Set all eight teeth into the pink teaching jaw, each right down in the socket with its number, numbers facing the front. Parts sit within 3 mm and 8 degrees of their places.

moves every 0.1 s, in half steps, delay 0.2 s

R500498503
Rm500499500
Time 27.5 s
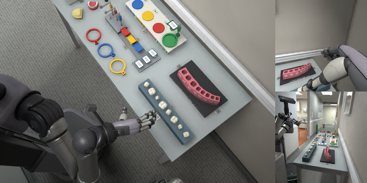C570 R499688298535563569594473477080t513490603i518589604m503590605r489590602e449736245

Ri498500500m500484499r500491501
R497500503i496500500m500463488r500464495
Ri496500500m501452468r502446473
Ri497500500m502463463r502455456
Rm502483472r502479460
Rr501496477
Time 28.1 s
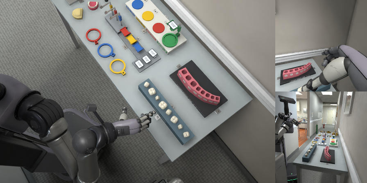C570 R499688298535563569594473477065t513490603i514589604m504546586r490544589e449736245

Rm500498494
Rm500500496r500500497
Re506504506
Re516508515
Re524512524
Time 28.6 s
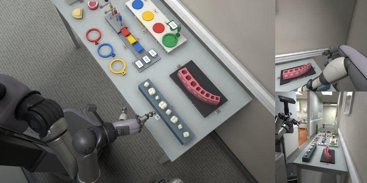C570 R499688298535563569594473477060t513489603i513589604m505536564r492533556e449736245

R501498499501500499500t500505501i500496501e523516528
R500494480507496498500t500512501i500489501e512524525
R499492458517494497500t500512501i500487501
R499488429528490497500t500513500i500487500
R499486407538490495500t500512500i500488500
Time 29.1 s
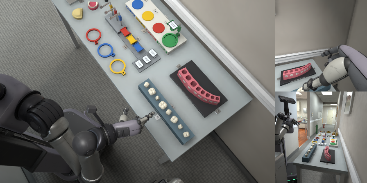C570 R500687296534562571594473478049t513497605i513581605m505537563r491534556e452739249

R498486393545488494500t500512500i500487500
R500490385548490494500t500505500i500496500
R498492384549492492500t501516498i501485498m500500498r500500498
R498496387551496491500t500502500i500497500m500500499r501500500
R497500394551498491500t500502500r500500501
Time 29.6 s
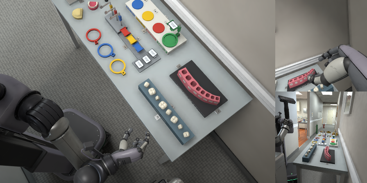C570 R499684277530539587595476477026t513512605i513565605m505537563r491534556e450746255

R498506401551500491500t500506499i500494499r500501500e498522525
R499512412551504491500t499500500i499502500m500500501r499500500
R497516422549506489500
R496520435551508488500
R496522446551510488500
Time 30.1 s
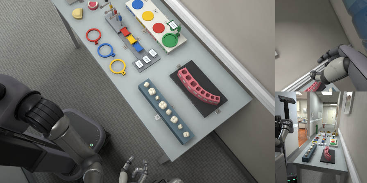C570 R499684257531505595593480470015t513520604i513559605m505537562r491534555e450751260

R495526459549510487500t500499500r501500500
R494530469549510487500e511532575
R494532480548510485500
R494536492548510485500
R493538502548508485500
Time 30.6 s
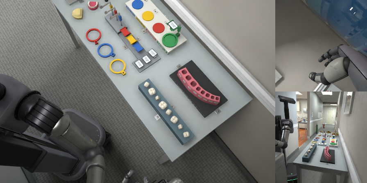C570 R499688247536470588589484458020t512517604i513562605m505537562r492534555e451757270

R493540510549506484500
R492540520548504482500
R491542530548502482500
R488544538548500482500
R487546545548496482500e486494632
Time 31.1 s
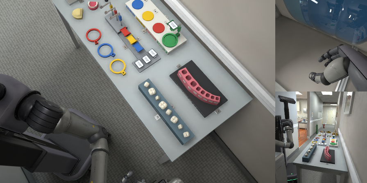C570 R497695247535439571586490449020t512517604i513562605m505537562r492534555e452762290

R485546555548494482500e479486633
R484546562549492484500
R483546572548490485500
R481548579548486485500
R477548587548482488500
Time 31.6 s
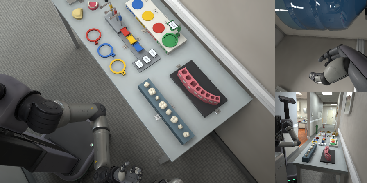C570 R495703255525416547586497449020t512517604i513562605m505537562r492534555e450761316

R475546592547480489500
R473544597547478492500
R473540599544478495500e444410613
R473534594538478498500e456404597
R476528585535480501500e469400581
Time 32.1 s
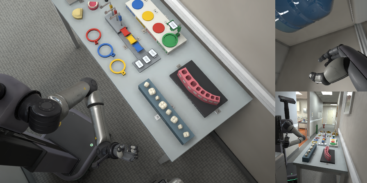C570 R490713272515403519592506460020t512517604i513562605m505537562r492534555e440750343

R476526582534480502500e474396570
R474526584533478504500e478390563
R470526591535476507500e474380556
R468526597537474508500e472376546
R468524600540474511500e477368536
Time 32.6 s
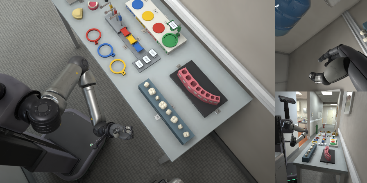C570 R485719288515401497596515476020t512517604i513562605m505537562r492534555e433730360

R466522601541472512500e481366526
R465520600541472515500
R466518598540472516500e492378503
R466516595538474518500e501386493
R466514592540474519500e515390484
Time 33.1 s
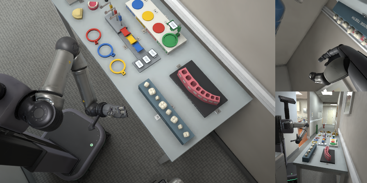C570 R479724306526407473596527499020t512517604i513562605m505537562r492534555e428705367

R465514591541476521500e524400476
R466512590541476521500e529408473
R466510587540478522500e515420473
R466508584540478525500
R466508581540478525500
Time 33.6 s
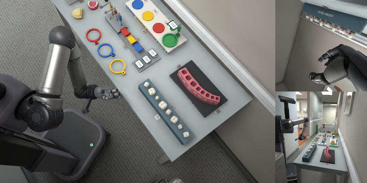C570 R473728324544422455590537524020t512517604i513562605m505537562r492534555e430683364

R467506580540478525500
R467504577540480525500
R469504575540480528500
R470502574539480529500
R469502573539482529500
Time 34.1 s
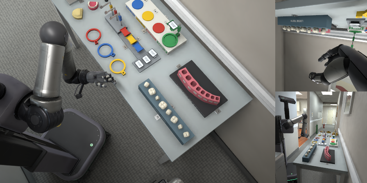C570 R468730340563445444578541547020t512517604i513562605m505537562r492534555e429670359

R470500571539482529500
R470500568539484529500
R471498567539484529500
R471498567539484532500
R473496565539484532500
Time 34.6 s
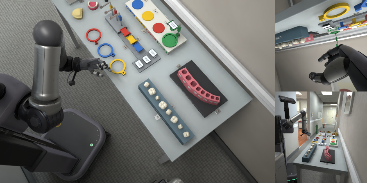C570 R463732354578475442563540567020t512517604i513562605m505537562r492534555e428660353

R471496564537484533500e509464464
R473496563537486533500e509466464
R474494561537486533500
R474494561536488535500
R474494558536488535500
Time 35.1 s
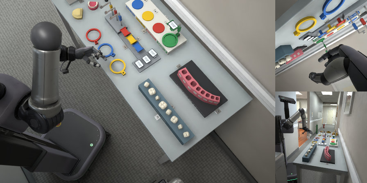C570 R458732367585508448547533582020t512517604i513562605m505537562r492534555e431653346

R475494557536488535500
R475496557536488538500
R477494556536488538500
R477494556535488539500
R478494554533490538500
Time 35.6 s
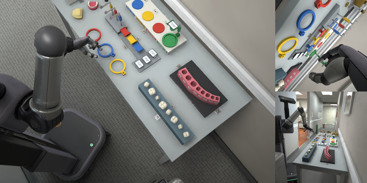C570 R453733379583540461533521592020t512517604i513562605m505537562r492534555e436649340

R478494551533490538500
R481494546529492533500
R484494540526492531500
R485496536522492527500
R488496530519494524500
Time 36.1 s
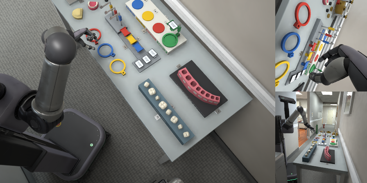C570 R449732389572566478523507597020t512517604i513562605m505537562r492534555e444648334

R492498520512496517500
R495498511507498510500
R496498504
hold
hold
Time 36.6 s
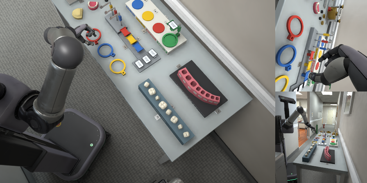C570 R447732394563577487520500598020t512517604i513562605m505537562r492534555e449649331

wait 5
R497498500 B500499499
B502494490
B505486475
B508477458
B510469445
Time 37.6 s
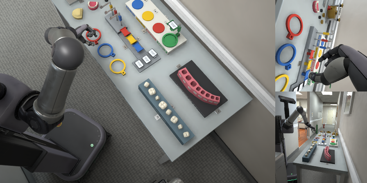C570 R449732393563577486522500598020t512517604i513562605m505537562r492534555e450649330

B511463437
B512461433
B511461433
B510464437
B509470446
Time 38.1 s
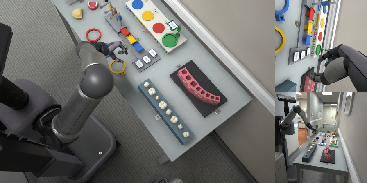C570 R486732368558577473543500590020t512517604i513562605m505537562r492534555e471649308

R494498500 B508478460
B505486476
hold
hold
hold
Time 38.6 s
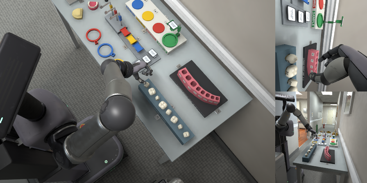C570 R508732346553577464556500583020t512517604i513562605m505537562r492534555e485649287

hold
hold
hold
hold
hold
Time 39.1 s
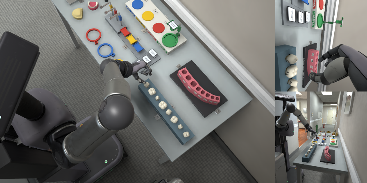C570 R507732346553577464556500583020t512517604i513562605m505537562r492534555e485649287

R496516501499500499500
R496536501497500494500
R496558501
R496572501497498494500
R496574501
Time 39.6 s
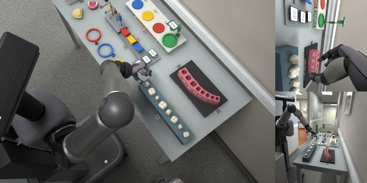C570 R507735346554576463556500583020t512517604i513562605m505537562r492534555e485650288

R497570500t500504500i500497500
R497556500t500505500i500496500
R497544500i500496500
R497528500t500504500i500496500
Rt500503500i500496500
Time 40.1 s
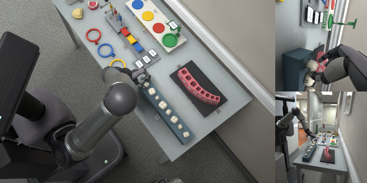C570 R507749347556574463556500583015t512520604i513560605m505537562r492534555e487656298

Rt500503500i500496500
Rt500503500i500496500
Rt500501500i500499500
Rt501503499i501496499m500500499
Rt501508498i501492498m500500497r500500498
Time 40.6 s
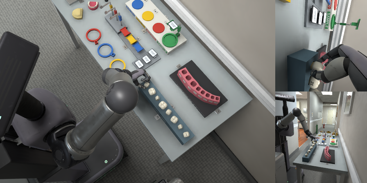C570 R507751347556574463555500583010t512523604i513556605m505537562r492534555e488658300

Rt501511497i501489497
R500494500i501489497m500500497r500500497
R500474500t501511497i502489497m500500497
R500448500r500500498
R500420500t501512497m500500497r500500498e487458451
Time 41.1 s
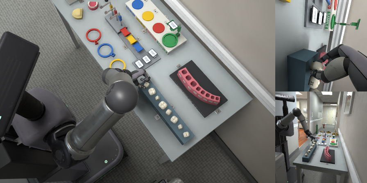C570 R507751346556574463555500583008t513524604i513554605m505537559r492534553e488658300

R510402498r500500498e486454437
R547414492499502499500e500466431
R589438486499504499500t501511497m500500498r500500498e516486432
R623464483500506500500
R641480481500506500500
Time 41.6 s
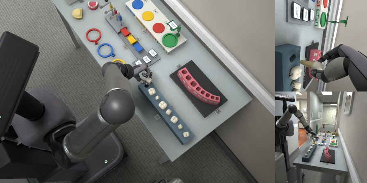C570 R510736346556574463556500583008t513525604i513554605m506537556r492534550e486651291

R647490478500506500500m500501498r500501498
R648496476499506499500
R648498476499506499500
R648500476500506500500
R645502477501506499500r499501499
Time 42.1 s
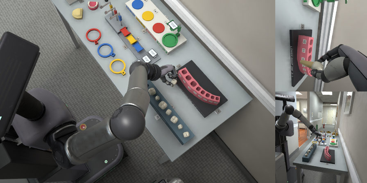C570 R538733342554574460559500581009t513525604i513554605m506538553r492535547e492653281

R638506478501506499500
R613514481e533546501
R585518487500504497500e528542505
R549514492
hold
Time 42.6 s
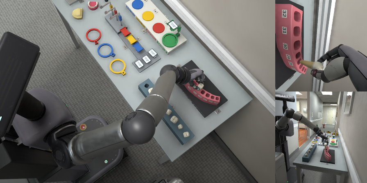C570 R565735338552575458562500578009t513525604i513554605m506538553r491536546e499661279

hold
R500500500
hold
hold
hold
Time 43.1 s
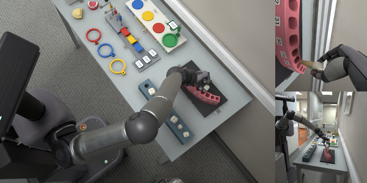C570 R570736337552574458563500578009t513525604i513554605m506538553r491536546e502665280

hold
R496496501
R494496503
hold
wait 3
R497512500501500501500
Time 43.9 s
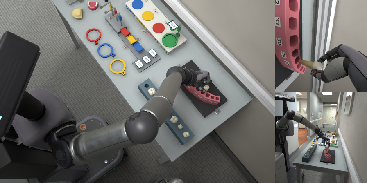C570 R569736337552574458563500577009t513525604i513554605m506538553r491536546e502665280

R496526499503500503500
R496538499
R497540500
R497540500
R497536500
R497530500
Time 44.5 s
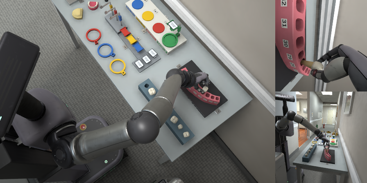C570 R569741337551575458563500577009t513525604i513554605m506538553r491536546e503667281

R497524500
R499514501
hold
hold
R496500501
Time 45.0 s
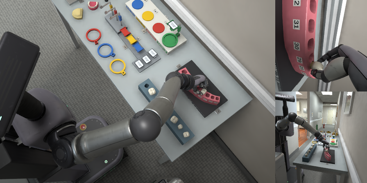C570 R569748337551575459563500577009t513525604i513554605m506538553r491536546e504670282

hold
hold
Rt502508498i501492498
Rt500503499i500497499
R497498500501500501500t500499500i500501500
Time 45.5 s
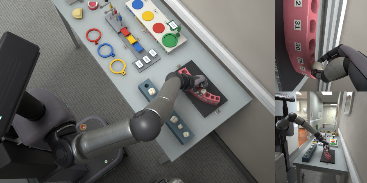C570 R569748337551575459563499577009t513525604i513554605m506538553r491536546e504670283

Rt500498500i500502500
R500496500t500497500i500503500
R499490501t501500500i501500500
R497472500500502500500t500495500i500504500
R489452500500506500500t500492500i500508500m500499504r500499504
R462438502501512501500t500491500m500498506
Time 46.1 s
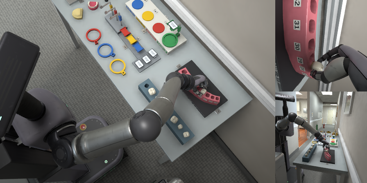C570 R569747337551576459563500577013t513522604i513557605m506538553r491536546e504670282

R428434505501520501500m500498506r500499504
R397448506501524501500m500500505r500499505
R374466506501528501500m500501504
R364486505501530501500r501499504e466462520
R359498505501530501500
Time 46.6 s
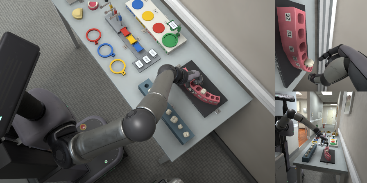C570 R558737337546577455571499570025t513513604i513565605m506536560r491534552e500662282

R359506505501530501500
R360510504500530503500
R363512504501530504500
R371516503501528504500
R394522503501524501500
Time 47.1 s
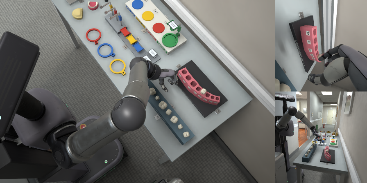C570 R531737338535578448584499555025t513513604i513565605m506537562r492533555e493656287

R421526501501518501500
R452520501500512500500
hold
hold
hold
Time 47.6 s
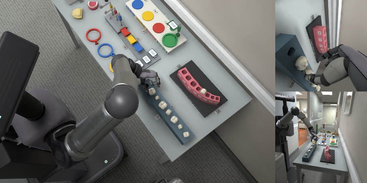C570 R513742338527579445590500543025t513513604i513565605m506537562r492533555e488655296

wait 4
R500500500
hold
hold
R500512500
R499526501
R500538503
R500542503t500504500i499496500
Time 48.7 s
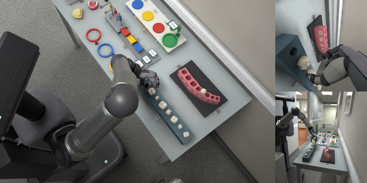C570 R513742338526579444591500542025t513513604i513565605m506537562r492533555e488656297

R500540500t500505500i499495500
R499532499i500495500
R497522500t500504500i500495500
Rt500503500i500495500
Rt500503500i500495500
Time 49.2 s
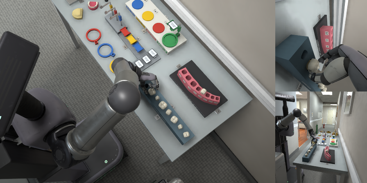C570 R513750339526579444591500542019t513517604i512561605m506537562r492533555e489660301

Rt500504500i500497500
Ri501496499
Rt501508499i501492498m500500498r500501498
R500500500499500501500t501511497i502488496m500500497r500500497
hold
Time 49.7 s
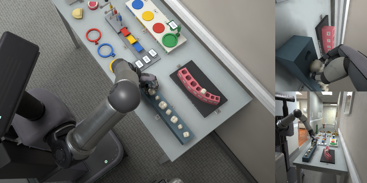C570 R513751339526579444591500542015t512519605i512558606m506537562r492533555e490661302

Rt501513497i501487497m500500497r500500498
Ri501488497r500500498
R497494500m500500497r500500498
R497478500i502488497r500500498
R499456501
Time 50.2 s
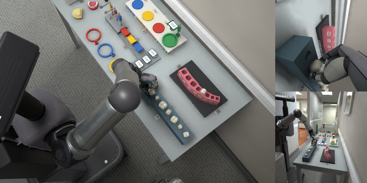C570 R513752339526579444591501542014t512520604i512556605m506537558r492534552e490661302

R501430501m500500498r500500498
R510414504
R540422516500496500500
R574442530500494500500m500500498r499501499
R602464541500492500500
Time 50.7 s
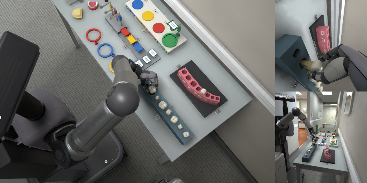C570 R514743339526579444591501542014t512520604i513556605m506537555r492534549e488656297

R617478546500490500500
R622486546501490499500
R622488546501490499500m500501499r500501499
R620494546500490497500
R611500544500490497500
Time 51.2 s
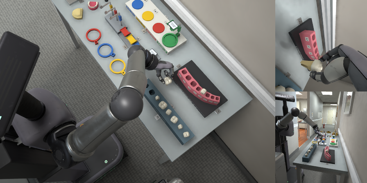C570 R532735346528579445588501547014t512520604i513556605m506537553r491535548e492659295

R591510535500490497500
R564516526
R536514515
R517508508
hold
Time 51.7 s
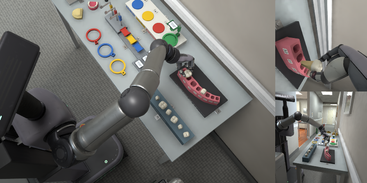C570 R553736354531579447586501552014t512520604i513557605m506538552r491536547e496668300

hold
R497500500
hold
R497502500
R497516500501500501500
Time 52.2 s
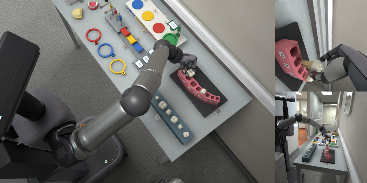C570 R555737355532579448585500553014t512520604i513557605m506538552r491536547e497670301

R494532500
R494546500
R497550500
R497544500
R497536500
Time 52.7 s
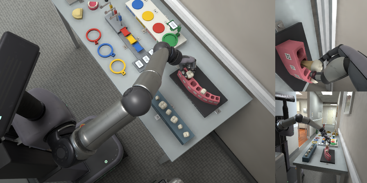C570 R555742355532579448585500553014t512520604i513557605m506538552r491536547e498672301

hold
R497510500
hold
hold
hold
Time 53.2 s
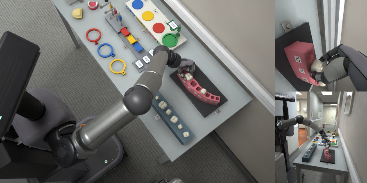C570 R555748355532579448585500553014t512520604i513557605m506538552r491536547e498675303

Rt503512497r500501500
Rt501506499i501494499
R497500500500500503500t499500500i500499500r500499500
R497498500t500498500i500501500r500499500
R497498500501500501500t500497500i500502500
Rt500496500i500503500
R499494499t500494500i500508500m500499502r500500502
R499482499t500496500i500506500m500498506r500499504
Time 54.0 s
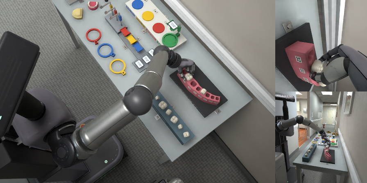C570 R555748355531580448585501553018t512518604i512559606m506538552r491535547e498676303

R497462500499504499500m500499507r500499504
R484438493496508499500t501499500m500499506r500499505
R464420479491516497500m499500505r500499505
R437426461489522495500
R411450442487526493500
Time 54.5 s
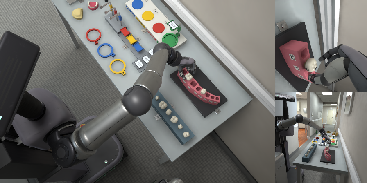C570 R554742355530579447586501551025t512513604i512565606m506536560r491534552e498673302

R391480431486526495500
R384504424486528495500
R383518423484528493500t500505500i500494500
R387528424484528493500
R400532434486526495500t500505500
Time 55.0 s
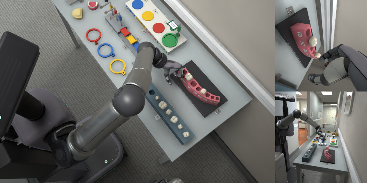C570 R536736343523573436593501535025t513513604i512566606m505536562r491533555e493662299

R421534449490520496500i500496499
R447530465491514497500t500507499i501492498m500500499r500501499
R470520482t500501500i500499500m500500501r500501500
R486510492
Rr500500501
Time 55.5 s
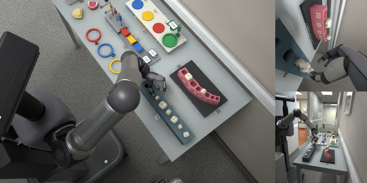C570 R520741331516568428598500522013t513521604i513557605m505536561r491534555e489660301

R496500499500502500500
hold
hold
R501522501500504500500
R501542501501508499500t500504500i500495500
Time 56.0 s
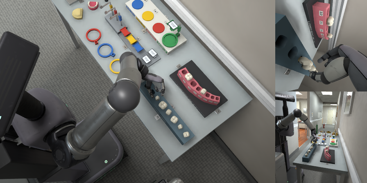C570 R519742331515567427598500520016t513519604i513559606m505536563r491534556e489660302

R501554501500508500500t500505500i500494500
R501550501t500505500i500494500
R500536500t500504500i501494500
Rt500504500i501494500
Rt500504500i501494500
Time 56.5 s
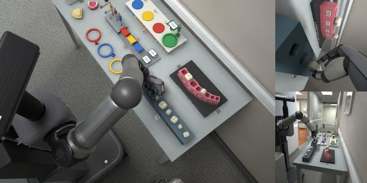C570 R519750331512567427599500517008t513524604i513554606m505536563r491534556e490665305

Rt500502500i500496499
Rt501507498i501492497m500500498r500500499
Rt502511496i502488495m500500497r500500497
Rt502512496i502488495
Rt502513496i502487496m500500497
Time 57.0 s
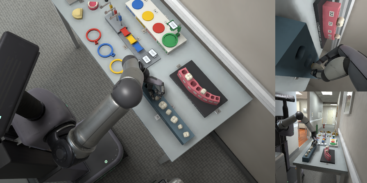C570 R519752331512567427599500516006t512525605i513550606m505536562r491534555e491667306

R497494500r500500498
R497474500m500500497r500500498
R499448499501498499500r500500498
R503422500501488499500
R513406498500476500500m500500497r500501498
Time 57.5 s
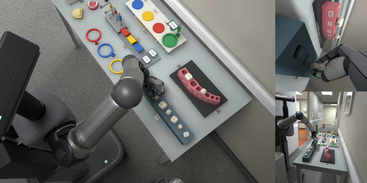C570 R519750331512567427599500517005t513526604i514550606m505537558r491534551e491666306

R535412498500462500500
R561426498500454500500
R583448497499450499500m500500498r500501498
R596466496499448499500
R603482494499446499500
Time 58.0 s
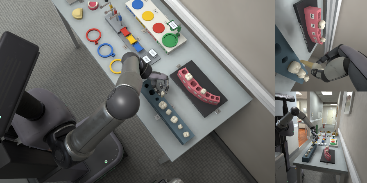C570 R526734331527567431593500536005t513526604i514550606m505537555r491535549e489656296

R606490494500446500500m500501499r500501499
R606498494500446500500
R609502494500446500500
R609504494501446499500
R609506494501446499500
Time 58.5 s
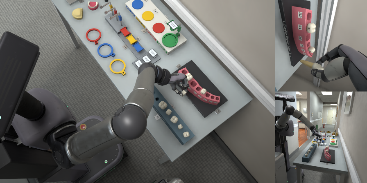C570 R547732330549567445574500567005t513526604i514550606m505538553r491537547e493655282

R607508493501446499500
R606510494499446499500
R605512493499448499500
R599514493499450499500
R581518495500456500500
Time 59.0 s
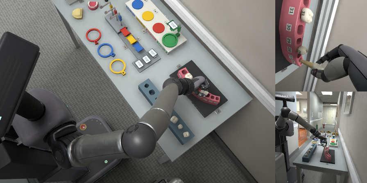C570 R570733330566567466546500589005t513526604i514550606m505538553r491537547e500660270

R561520495501466499500
R534516497501478499500
hold
hold
hold
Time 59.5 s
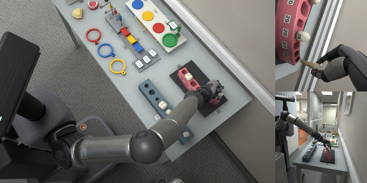C570 R584737329572567483522500597005t513526604i514550606m505538553r491537547e504668267

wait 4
R497496503
hold
hold
hold
R497514500
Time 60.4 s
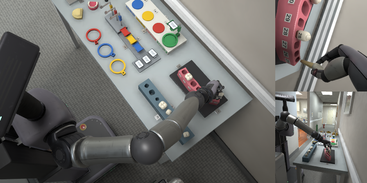C570 R584737330573567484521500598005t513526604i514550606m505538553r491537547e505668267

R499532499
R499546499500498500500e521544487
R500550500e520546486
R497544500e517542488
R496536501e513534493
R497522500e508522494
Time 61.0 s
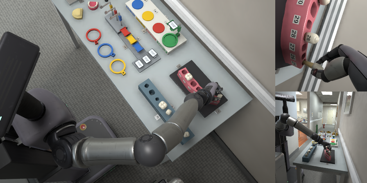C570 R584743329573567485521500598005t513526604i514550606m505538553r491537547e507674265

Re506512500
hold
hold
hold
Rt502510498i501490497
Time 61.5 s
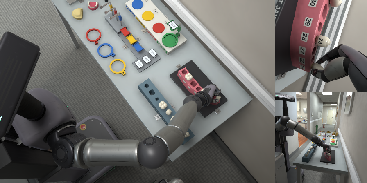C570 R584748329573567485520500598005t513526604i514550606m505538553r491537547e509678264

R497498500499500501500t500503499i500497499
Rt500499500i500501500
Rt500498500i500502500
R499496501t500497500i500503500
R496492501t500501500i500499500
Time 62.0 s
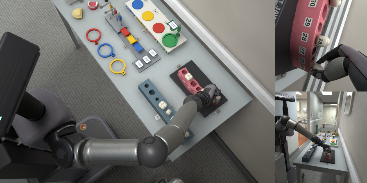C570 R584748329572567485520500598008t513524604i513552606m505538553r491537547e509677265

R489476500501504501500t500496500i500505500
R475462498501508501500t500488500i500514499m500500502r500499504e486466492
R442456494503518506500t500488500m500499506e478456479
R406460490504526507500t500492500i499510499m500500505r500499504
R380466486504534510500m500500505r500499504
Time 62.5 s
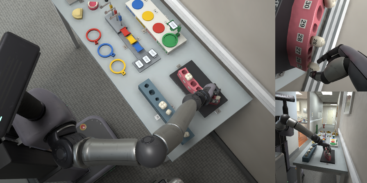C570 R582745329571568483523500597019t512517605i513560606m505537554r491536549e508675265

R364470485504536510500m500500505r500499504
R358476485504538510500r500499503e471456481
R357480484504540510500r500499502e474460489
R357484484504540510500e477464500
R357486484504540510500e478464512
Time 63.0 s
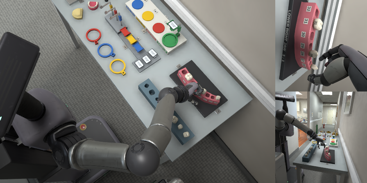C570 R559739326562573471544499590027t512512604i512567605m505537562r491534554e502665259

R360494484503538508500e479468524
R367504485503536508500e484474534
R397520489504532507500
R429530493503524506500
R460528495501516504500
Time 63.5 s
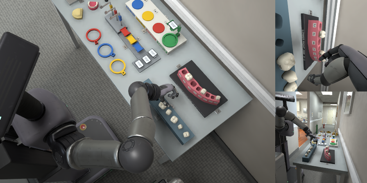C570 R531738323548578459565499576027t512512605i512567605m505537562r491534555e498659261

hold
hold
R496502501
hold
hold
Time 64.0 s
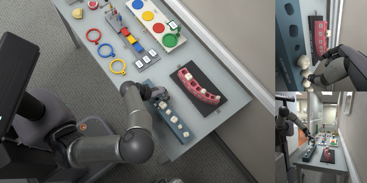C570 R524742322543579456572500569027t512512604i512567605m505537562r491534555e498659266

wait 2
R497512503
R496526504
R499538504
R499542504t500504500i500496500
R499540501t500505500i500495500
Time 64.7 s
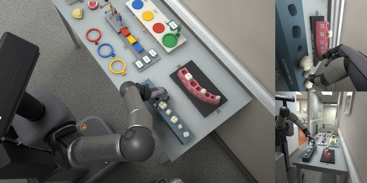C570 R524744322543579456572500569027t512512605i512567605m505537562r491534555e499659268

R497534500t500505500
Rt500505500i500495500
Rt500504500i500496500
R499502501t500504500i500496500
Rt500504500i500496500
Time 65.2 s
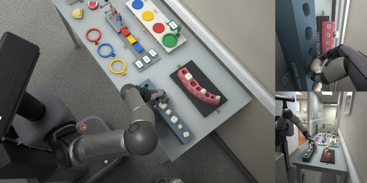C570 R524751322542579456572500569019t513517605i513561605m505537562r491534555e501663272

Rt500502500i500498500
Rt501506499i501493499m500500499r500500499
Rt501511497i501489497m500500497r500500497
Rt501512497i501488497
Rt501513497i501487497m500500497
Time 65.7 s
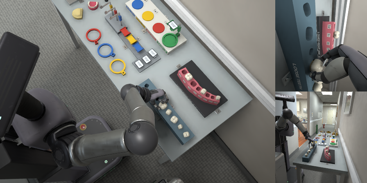C570 R524751322542579456572500569016t512520605i513559605m505537562r491534555e501663272

Ri502488497m500500497r500500498
R499486501r500500498
R499462501m500500497r500500498
R503432506e481472468
R514408514499502499500m500500498r500501498e475464462
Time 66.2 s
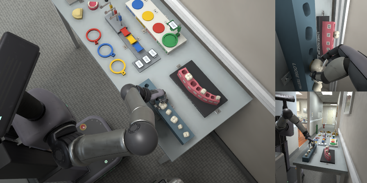C570 R524751322542579456572500569015t512520604i513559605m505537557r491534551e501663272

R537406531499504499500m500500498
R572426553499508499500
R599452573500510500500m500501498r500501498
R614474586500512500500
R620486589501510499500
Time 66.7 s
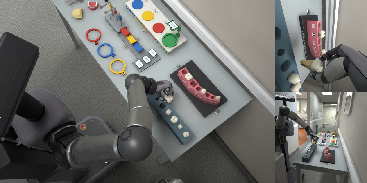C570 R532735327542579454574500567015t512520604i513559605m505537554r491535549e497657268

R620496589501510499500
R606506578501508499500
R584518562501508499500
R554520542
R529514522
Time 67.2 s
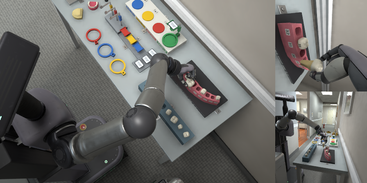C570 R554734343537579451579501561015t512520604i513559605m505538553r491536547e500664284

hold
hold
R499500501
hold
hold
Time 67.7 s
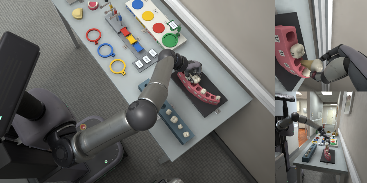C570 R560736347537579451580500560015t512520604i513559605m505538553r491536547e501669290

R499512501
R499524501499500501500
R499536501
R497542500
R497540500
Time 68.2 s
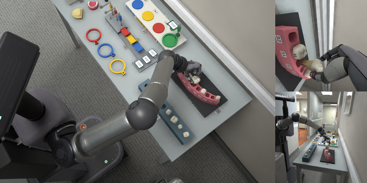C570 R560739347537579451580500560015t512520604i513559605m505538553r491536547e502670291

R497536500
R497530500
R497524500
R497516500
hold
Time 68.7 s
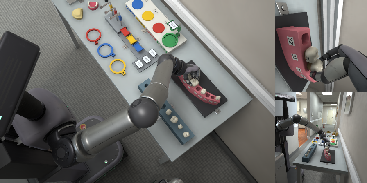C570 R560746347537579450580501560015t512520604i513559605m505538553r491536547e503674293

hold
hold
R499500501501502501500t501506499i500494499
Rt501500500i501500500
Rt500498500i500502500
R497498500501500501500t500497500i500503500
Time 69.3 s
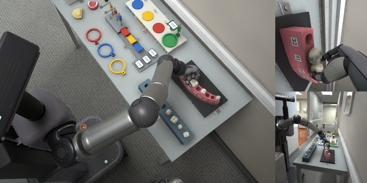C570 R560748347536579451580501560016t512520604i512559605m505538553r491536547e503675293

R497496500t500496500i500503500
R497490500t500494500i500506500m500499502r500499502
R497470500500498500500i500504500m500499506r500499504e501490484
R494448494500496500500t501497500i500503500m500498506r500499504
R478428476501492499500m500499506r500499505
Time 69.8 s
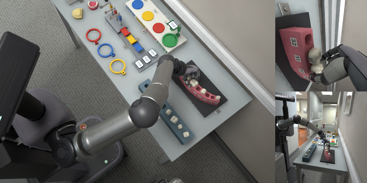C570 R560748348535580451580501560024t512514605i513564605m505537554r491535548e503675293

R458420454499486499500m500500504r500499505
R432436429500484497500m500501503
R415464409499482499500
R404492398499482499500
R399512394499482499500t500504500i500496500e485474380
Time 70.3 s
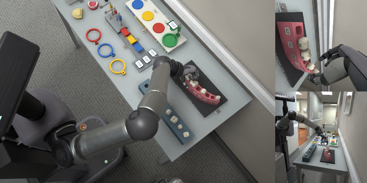C570 R554735340540579454576500566026t513512605i513566605m505536562r491533555e502666282

R401524395500482500500
R407532401500482500500i500497500
R422534419500484500500t500504500i500497500
R441534443499488501500t501508499i501492499m500500498r500501498
R463526467t500502500i500498500m500500501r501500500
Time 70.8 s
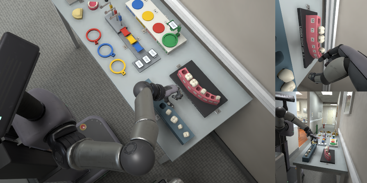C570 R536738320546579459566499575021t513516605i513563605m505537562r491533555e499660260

Rt500498500i500502500m500500501r500500501
Rr500500501
R496502499500500500500
hold
hold
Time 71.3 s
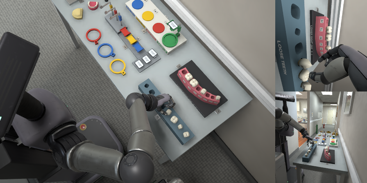C570 R530742314548579461563500577019t513517604i513562605m505537562r492534555e498662252

R499498501
hold
hold
hold
R501500501
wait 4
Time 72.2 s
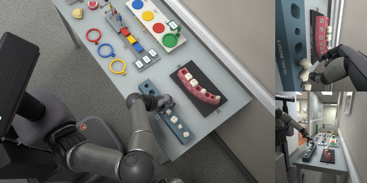C570 R530742314548579461563500577020t513516604i513562605m505537562r491534555e498662252

R497518500499494499500
R496538499499490499500t500505500i500497500
R496552499t500506500i500496500e523530508
R497550500i500496500
R499536501t500505500i500496500
R499518501t500504500i500496500
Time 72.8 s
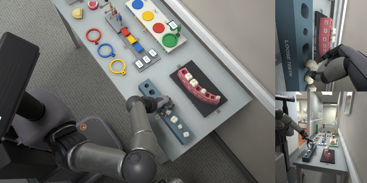C570 R530748314549578462560500580015t513521605i513560605m505537562r491534555e500664253

Rt500504500i500496500
Rt500504500i500496500
Rt500502499i500497499
Rt501507498i501493498m500500498r500500498
Rt501511496i502489496m500500497
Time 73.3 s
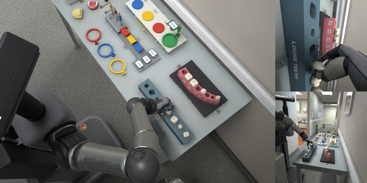C570 R530751314550578463560500580009t513524605i513556606m505537562r491534555e502667255

Rr500500497
R499496501t501511497i501489497m500500497
R499478501m500500497r500500498
R499454501r500500498
R500424503500498500500m500500497r500500498
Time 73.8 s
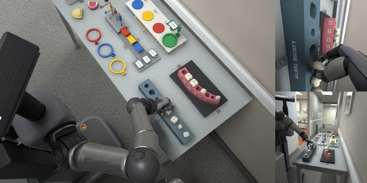C570 R530751314550578463560500580008t513525604i513555605m505537559r491534552e502667255

R506402506e460460453
R529392514500496500500m500500498r500500498
R554396525500494500500m500500498r500501498
R583414538500494500500
R603434546500492500500
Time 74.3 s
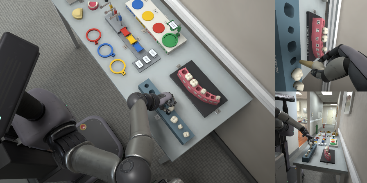C570 R533736315550578463559500581008t513525604i513555605m505537555r492534549e496661249

R615452553500492500500m500501498r500501499
R622466555501492499500e523510553
R624480556501492499500e532520562
R622496555501492499500e536530569
R611524549500492497500e539540572
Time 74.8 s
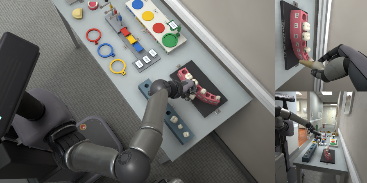C570 R554724324551579466555501584008t513525604i513555605m505538553r491536548e496658254

R594548544500492497500
R564562529
R536560518
R514544508500498500500
R503524503500498500500
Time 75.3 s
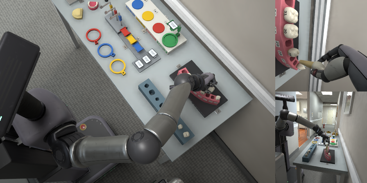C570 R573731333553578468551501586008t513525604i513555605m505538552r491536548e503665267

hold
hold
hold
R497498500
hold
hold
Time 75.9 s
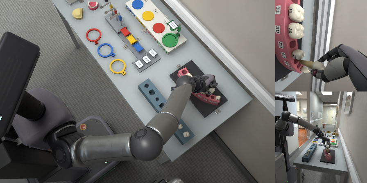C570 R574735333553579469550501587008t513525604i513555605m505538552r491536548e504668269

hold
R496496499
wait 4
R497514503
R499528501503498500500
R499542501
R497546500
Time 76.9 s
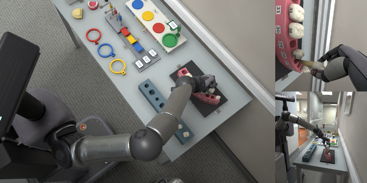C570 R574735333553579469550500587008t513525604i513555605m505538552r491536548e504668269

R497546500
R497542500
R497534500
R497528500
hold
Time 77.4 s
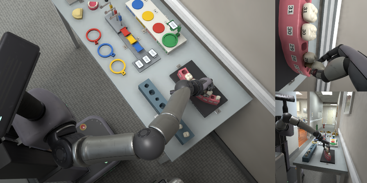C570 R574744333554579470549500587008t513525604i513555605m505538552r491536548e506672270

Rt500511497r500501499
R499502501
hold
hold
hold
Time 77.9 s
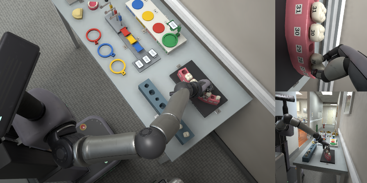C570 R574748333554579470549499587008t512525604i513555605m505538552r491537547e507674271

hold
Rt501508498i502492498
R497498500t500503499i500497499
R497498500501500501500t500499500i500501500
Rt500498500i500502500
R499496501t500497500i500503500
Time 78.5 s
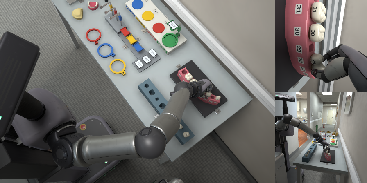C570 R574748333554579470549499587009t512525604i513555605m505538552r491537547e507674271

R499492501t501500500i500500499
R499474501500502500500t500494500i500505500m500500501r500500501e497492494
R496452499t500491500i500506500m500499505r500499504
R486424492499506499500i500506501m500498506
R471406483497508497500t501495500m500499506r500499504
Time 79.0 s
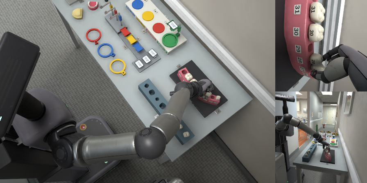C570 R574747333553580470550499587013t512522604i513558604m505538552r491537547e507673270

R444416466496512496500i500502500m500500505r500499504
R420440447496512496500i500501500m500500504r500499504e466452434
R401474432496512496500t500499500r500499503e469468423
R393500427497512494500r500499502e473482421
R391520425497514494500e478492428
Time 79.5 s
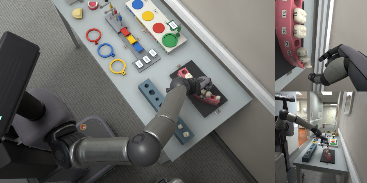C570 R568733329553578466554500584023t513514604i513565605m505536561r492535553e502664264

R390530427497514494500e482498438
R393538430496514496500e486504448
R401540435497512497500e491508458
R420540447497510497500e497512472
R441536463
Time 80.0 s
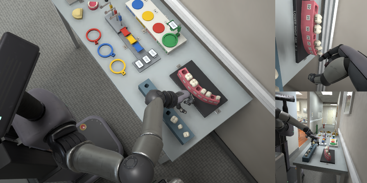C570 R547736314552575460561499579024t513514604i512565605m505536562r492534555e498662250

R464526479499506499500
R481514490
hold
hold
hold
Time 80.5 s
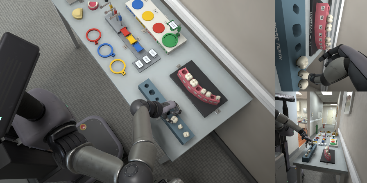C570 R536742306551574457565499576024t513513604i512565605m505536562r492534555e498664246

hold
hold
hold
R500500503
hold
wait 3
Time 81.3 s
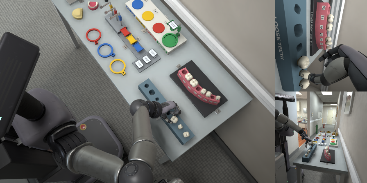C570 R536742306551574456566499575024t513513604i512565605m505536562r492534555e498664246

R499520501499496501500
R497542500499494501500t500504500i500496500
R497554500t500505500i500495500
R500550500i500495500
R500534500t500504500i500495500
Rt500504500i500495500
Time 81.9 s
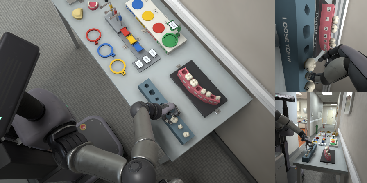C570 R536748306551574457564500577019t513517604i513561605m505536562r492534555e500666248

Ri500495500
Rt500501500i500497500
Rt501503499i501496499
Rt501508499i501492498m500500498r500500498
Rt501512497i502488496m500500497
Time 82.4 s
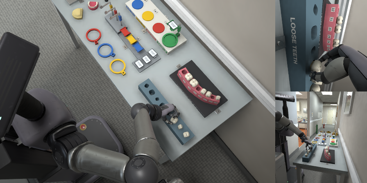C570 R536751306551574457564500577015t512519604i512557606m505536562r492534555e501668250

Rr500500497
R499496501t501512497i502488497m500500497
R499478501m500500497r500500498
R499452504r500500498e483484480
R502424518499506499500m500500497r500500498e477466492
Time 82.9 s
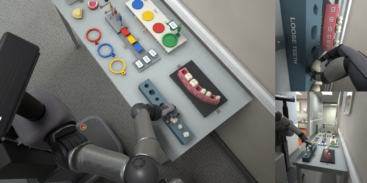C570 R536751306551574457564500577013t513521604i513556605m506536558r492534552e501668250

R508406541499512499500
R518410573499518499500m500500497r500501498
R526422603500520500500
R530440624500522500500
R530454635500522500500m500501499r500501498
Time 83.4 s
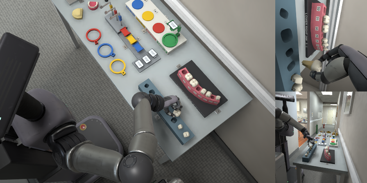C570 R538737312549574454569500573013t513521604i513556605m506536554r492534549e498661252

R530464641500522500500
R531472644503522500500
R531482644503522500500
R532494642501522499500
R529518631501520499500
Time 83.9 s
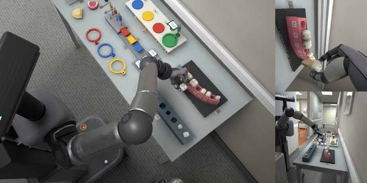C570 R545729338541574446579501561013t513521604i513556605m506537553r492536547e497659279

R524540616501520499500
R517554580501516499500
R511556547501512499500
R503540520501508499500
R500522506
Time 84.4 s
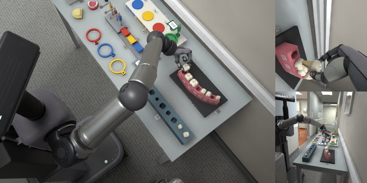C570 R550734361533574441587501550013t513521604i513556605m506537553r492536547e495672305

hold
hold
hold
Rt502512497r500501500
hold
hold
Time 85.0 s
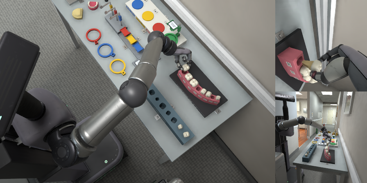C570 R551738362532574441588500547013t513521604i513556605m506537553r492536547e495678310

hold
R499496499
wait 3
R497514500500500503500
R497530500499500504500
R497542500
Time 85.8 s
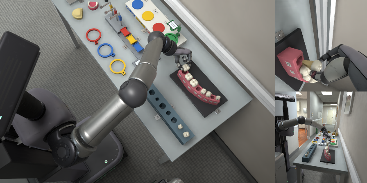C570 R551738362532574441588500547013t514521604i513556605m506537553r492537547e495677309

R497544500500500503500
R499538501
R497530500
R497518500
hold
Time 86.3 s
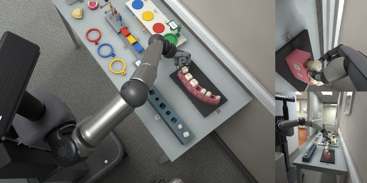C570 R551745362530575441588502547013t514521604i513556605m506537553r492537547e495681311

hold
hold
hold
Rt500506499i500494499
Rt500499500i500499500
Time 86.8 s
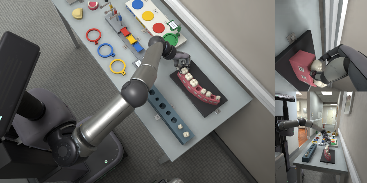C570 R551748362530575441588502547013t514521604i513557605m506537553r492537547e495683311

Rt500498500i500501500
R499498499501500501500t500497500i501502500
R499496499t500496500i500503500
R499492499t500495500i500506500m500500502r500499502
R499474499m500500505r500499504
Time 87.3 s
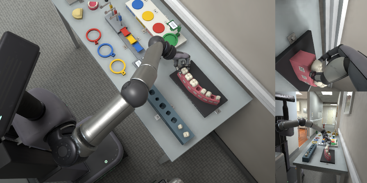C570 R551748362530575441588502547017t513519604i513559606m506537553r492537547e495683311

R497454492500502500500m500499507r500499504
R494440466501504499500m500499506r500499505
R489436434500508497500m500500505r500499504
R486448403500508497500r500499504
R483466383499510499500
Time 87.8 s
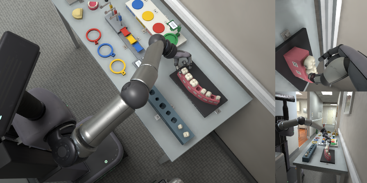C570 R550741360529575441589502546023t513514604i513565606m506536560r492535552e496679309

R480482372499510499500
R480494366500510500500t500504501i500495500e517454394
R478502365500510500500t500503500i500496499
R478506365500510500500t500508499i501491498m500500498r500500498
R478510365499510499500t500501500i500498500m499500500r500499500
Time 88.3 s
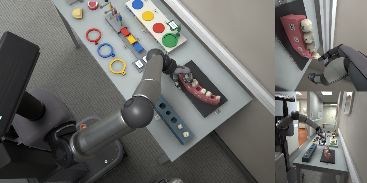C570 R547736336526575439591501541021t513515605i513563606m506537562r492534555e499666291

R478512367499510499500t500504500i500495500
R480514372499510499500t499498501i499503501m500500501r500500501
R481518381t499499500
R484522404500508500500
R488524429i500501500
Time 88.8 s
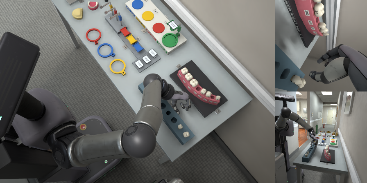C570 R544738310523575438594500535015t513519605i513558605m505537562r492534555e500661270

R489518459
R494510480
hold
hold
hold
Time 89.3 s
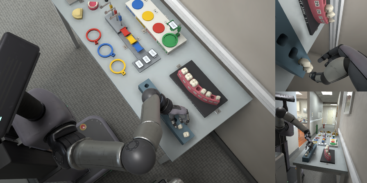C570 R542742298522575437595500532017t512518604i513560605m505537562r492534555e499661260

R499520501499502499500
R500540503t500504500i500496500e519522521
R500552503497502500500t500505500i500495500e523528525
R500550503i500495500
R499534501t500504500i500495500
R499518501t500504500i500495500
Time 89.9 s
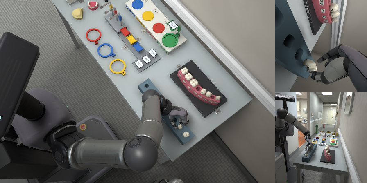C570 R542747298521574436595500531014t512521604i513558605m505537562r492534555e501663263

Ri500495500
Rt500504500i500494500
Rt501503499i501496498
Rt501508498i501492497m500500498r500500498
Rt502512496i502488495m500500497
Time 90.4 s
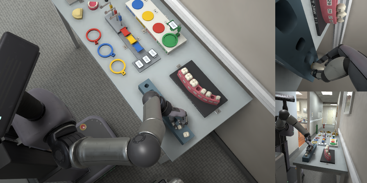C570 R542751298521574436595500531007t512524605i513552606m505537562r492534555e503666265

Ri502489496r500500497
Ri502488496m500500497
Rr500500498
Rt501511497m500500497r500500498
R497500503
Rm500500497r500500498
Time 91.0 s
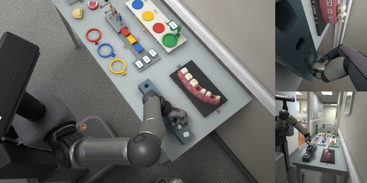C570 R542752298521574436595500531006t513526604i513551605m506537558r492534552e503666265

hold
Rm500500498r500500498
hold
Rm500501498r500501498
hold
R499486501
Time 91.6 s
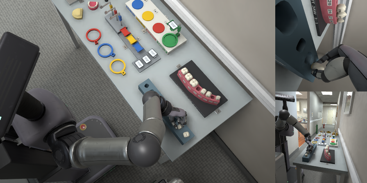C570 R542752298521574436595500531006t512526604i513551605m506537554r492534548e503666265

R499462501
R500430503501494499500r500501499
R504400507501484499500
R520388519500470500500
R540392539500460500500e470472451
R563406558499452499500
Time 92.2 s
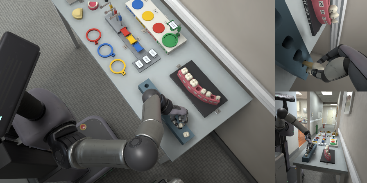C570 R543743299523574437594500534006t512525604i513551605m506538553r492536547e500661261

R580424575499448499500
R592440583499446499500
R596454588499446499500
R599468590501446499500
R602486590501446499500
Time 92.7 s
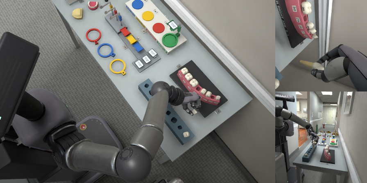C570 R555726310540574446579501561006t512525604i513551605m506538553r492536547e496658256

R595514583501446499500
R577552570501448499500e540558533
R555574550501454499500e539562521
R532580528501462499500
R514564511501472499500
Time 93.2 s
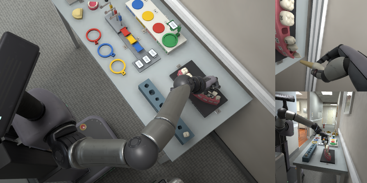C570 R575725327557574464553501585006t512525604i513551605m506538553r492536547e502664264

hold
R499518501500492500500
hold
hold
hold
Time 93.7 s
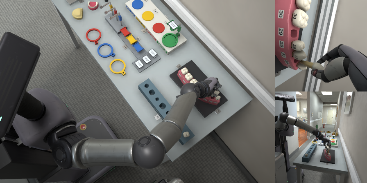C570 R579736331563574475537500593006t512525604i513551605m506538553r492536547e506671264

hold
R497512500
R496526499
R496538499500498500500
R497542500
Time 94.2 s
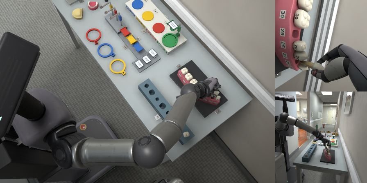C570 R579737331563574475536500593006t512525604i513551605m506538553r492536547e506671264

R497540500
R497538500
R497530500
R497524500
R499514501
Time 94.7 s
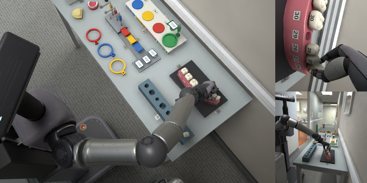C570 R579745331563574476535500593006t512525604i513551605m506538553r492536547e508675265

hold
hold
Rt503512497i502489497
R497500500
hold
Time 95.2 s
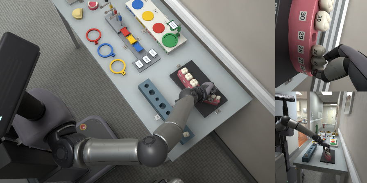C570 R579748331563574476535500593006t512525604i513551605m506538553r492536547e509677265

hold
Rt501508498i501491497
R497500500500500503500t500503499i500497499
Rt500499500i500501500
R499498501t500498500i500502500
R499496501t501497500i500503500
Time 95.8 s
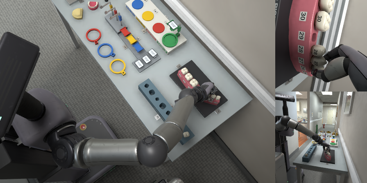C570 R579748331562574476535500594007t512525604i513552606m506538553r492536547e509677265

R499490501500502500500t501500500i500499500
R497474500500506500500t500496500i500505500e497490500
R496454499499512499500t500493500i500509500m500501503r500499504e491478497
R487434487499524499500m500499506
R474424472497534497500t500495500m500500505r500499504
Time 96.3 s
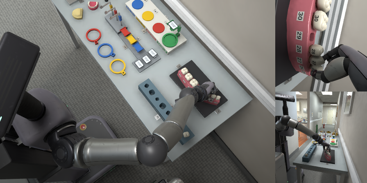C570 R579746331562575475537501593012t513522604i513556606m506538553r492536547e508676266

R458434451496544496500m500498506r500499505
R445454433494548494500m500499504
R437476422494552494500m500499504r500499504
R434492416494552494500
R432504415494552494500e487484473
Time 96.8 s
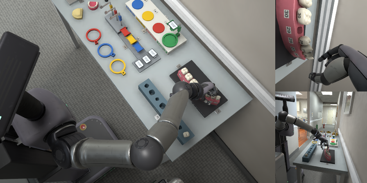C570 R573735322555573459559501581021t512516604i513563606m506536561r492534554e505669263

R431512413494552494500e490490476
R432516412496552496500e493494479
R434520413496552496500e494496483
R434522416496552496500e497498489
R438526420494550494500e498502493
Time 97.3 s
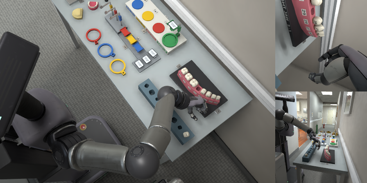C570 R560736305539570440583501556021t512516604i513563606m506536562r492534555e502665257

R451526436496542496500e503506500
R462526452494532497500e506510506
R478518473496520499500
R487512487
hold
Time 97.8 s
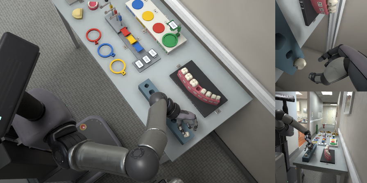C570 R549741291522567429596500530021t512516604i513563606m506536562r492534555e502665256

R496500499500502500500
hold
R499498501
R499502501
R500520503
R499540504t501504500i500495500
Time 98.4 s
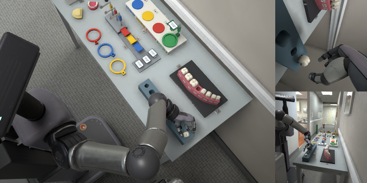C570 R548742290520567428596500526021t512516604i513563606m506536562r492534555e502666256

R499550504i500494500
R499550504t500505500i500494500
R500534503t500504500i500494499
R499518501t500504500i500494500
Rt500504500i500494500
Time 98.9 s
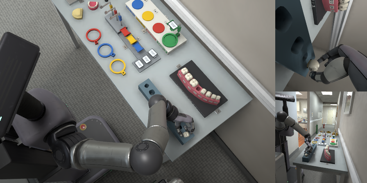C570 R548750290520567428596500526014t513520604i513558606m506536562r492534555e504669260

Rt500502500i500498500
Rt501506499i501494498m500500498r500500499
Rt502511497i502490496m500500497r500500497
Rt502512497i502489496
Rt502513496i502488496m500500497
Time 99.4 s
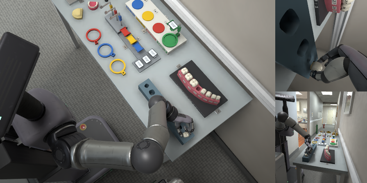C570 R548751290520567428596500527011t512522605i513554605m506537562r492534555e505670261

R499496501t501513497m500500497r500500498
R499476501r500500498
R499452501t501512497m500500497r500500498
R500422508500496500500
R503402523500488500500m500500497r500500498
R512402554500480500500e476464490
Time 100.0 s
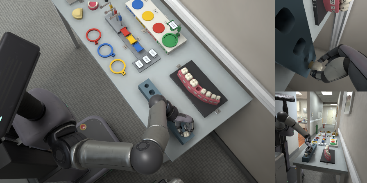C570 R548749290520567428596500527010t513523604i513554605m506537557r492534551e504669260

R523414583500474500500
R531432608500472500500m500501498r500501498
R534446623500470500500
R536458630500470500500
R536466632500468500500
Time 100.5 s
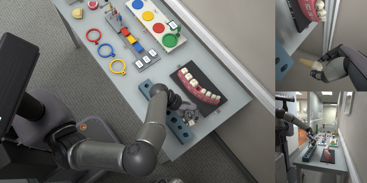C570 R552732301528567431592500538010t513523604i513554605m506537554r492534549e500662260

R537478634501468499500r500501499
R537490634501468499500
R534516623501470499500
R529540606500472500500
R518556573500476500500
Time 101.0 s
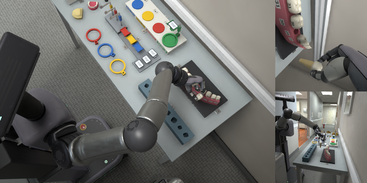C570 R560726327542567438583500556010t513523604i513554605m506538552r492535547e501663276

R511558544500480500500
R503542520501486499500
hold
hold
R497502500
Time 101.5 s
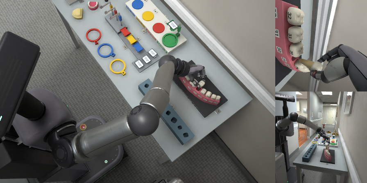C570 R565735342550567445573501568010t513523604i513554605m506538552r492535547e503670286

hold
hold
R499512499
R500526497
R500538497t502513497i501488497r500501500e511524505
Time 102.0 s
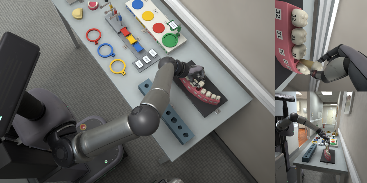C570 R565737342552567447572500570010t513523604i513554605m506538552r492535547e503670286

R499542499499500501500
R497540500
R497536500
R497530500
R497526500
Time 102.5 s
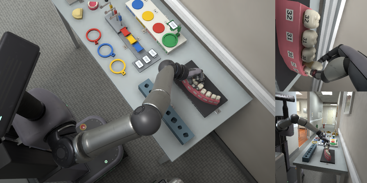C570 R565743341551567446572501569010t513523604i513555605m506538552r492536547e505674287

hold
hold
R497502500
hold
hold
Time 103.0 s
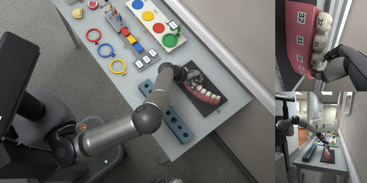C570 R565748341551567446572501570010t513523605i513555606m506538552r492536547e505676289

Rt501506498i501493498
Rt501500500i500499500
Rt500498500i500502500
R497498500501502501500t500498500i500503500
Rt500497500i500504500
R499490501t500493500i500507500m500499502r500499502
R499474501t500495500m500499506r500499504
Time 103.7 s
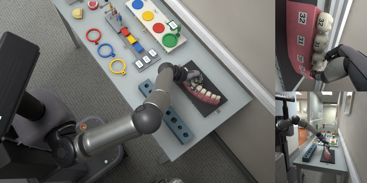C570 R565748341551567446572501569013t513521605i512557606m506538552r492536547e505676289

R497454500m500498506r500499504
R486428495501500501500i500501500m500499506r500499505
R472410489506502503500t500497500i500502500m499500505r500499504
R446406481507504504500t500489500i500510500r500499504
R422412474509506506500t500485500i500515500
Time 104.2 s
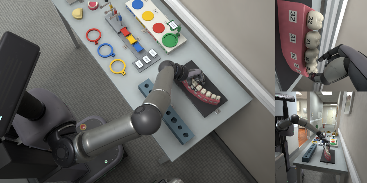C570 R565743341550568446572501569021t513516604i512564606m506536559r492535551e504673287

R402426469507506507500e476444438
R392436465507506507500
R389448462507506507500
R393456463507506507500
R410468469506506506500
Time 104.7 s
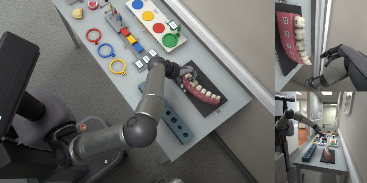C570 R550727336546573449574500567043t512501605i512578606m505536562r492534555e500661276

R430478477504504504500
R456488485
R476492493501502501500
hold
hold
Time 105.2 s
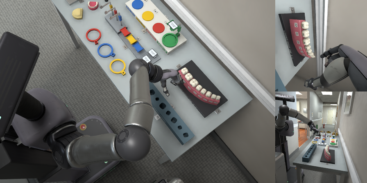C570 R534721331542576451576500565044t513500604i512578606m505536562r492534555e496655268

hold
hold
hold
hold
R499500501
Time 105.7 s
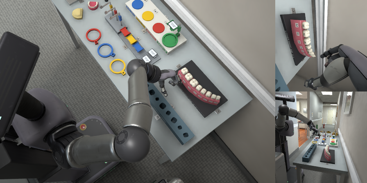C570 R533721330541577451577500564044t513500604i512578606m505536562r492534555e495655267

hold
hold
hold
hold
hold
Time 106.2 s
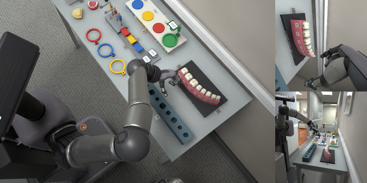C570 R533721330541577451577500564044t513500604i512578606m505536562r492534555e495655267

done
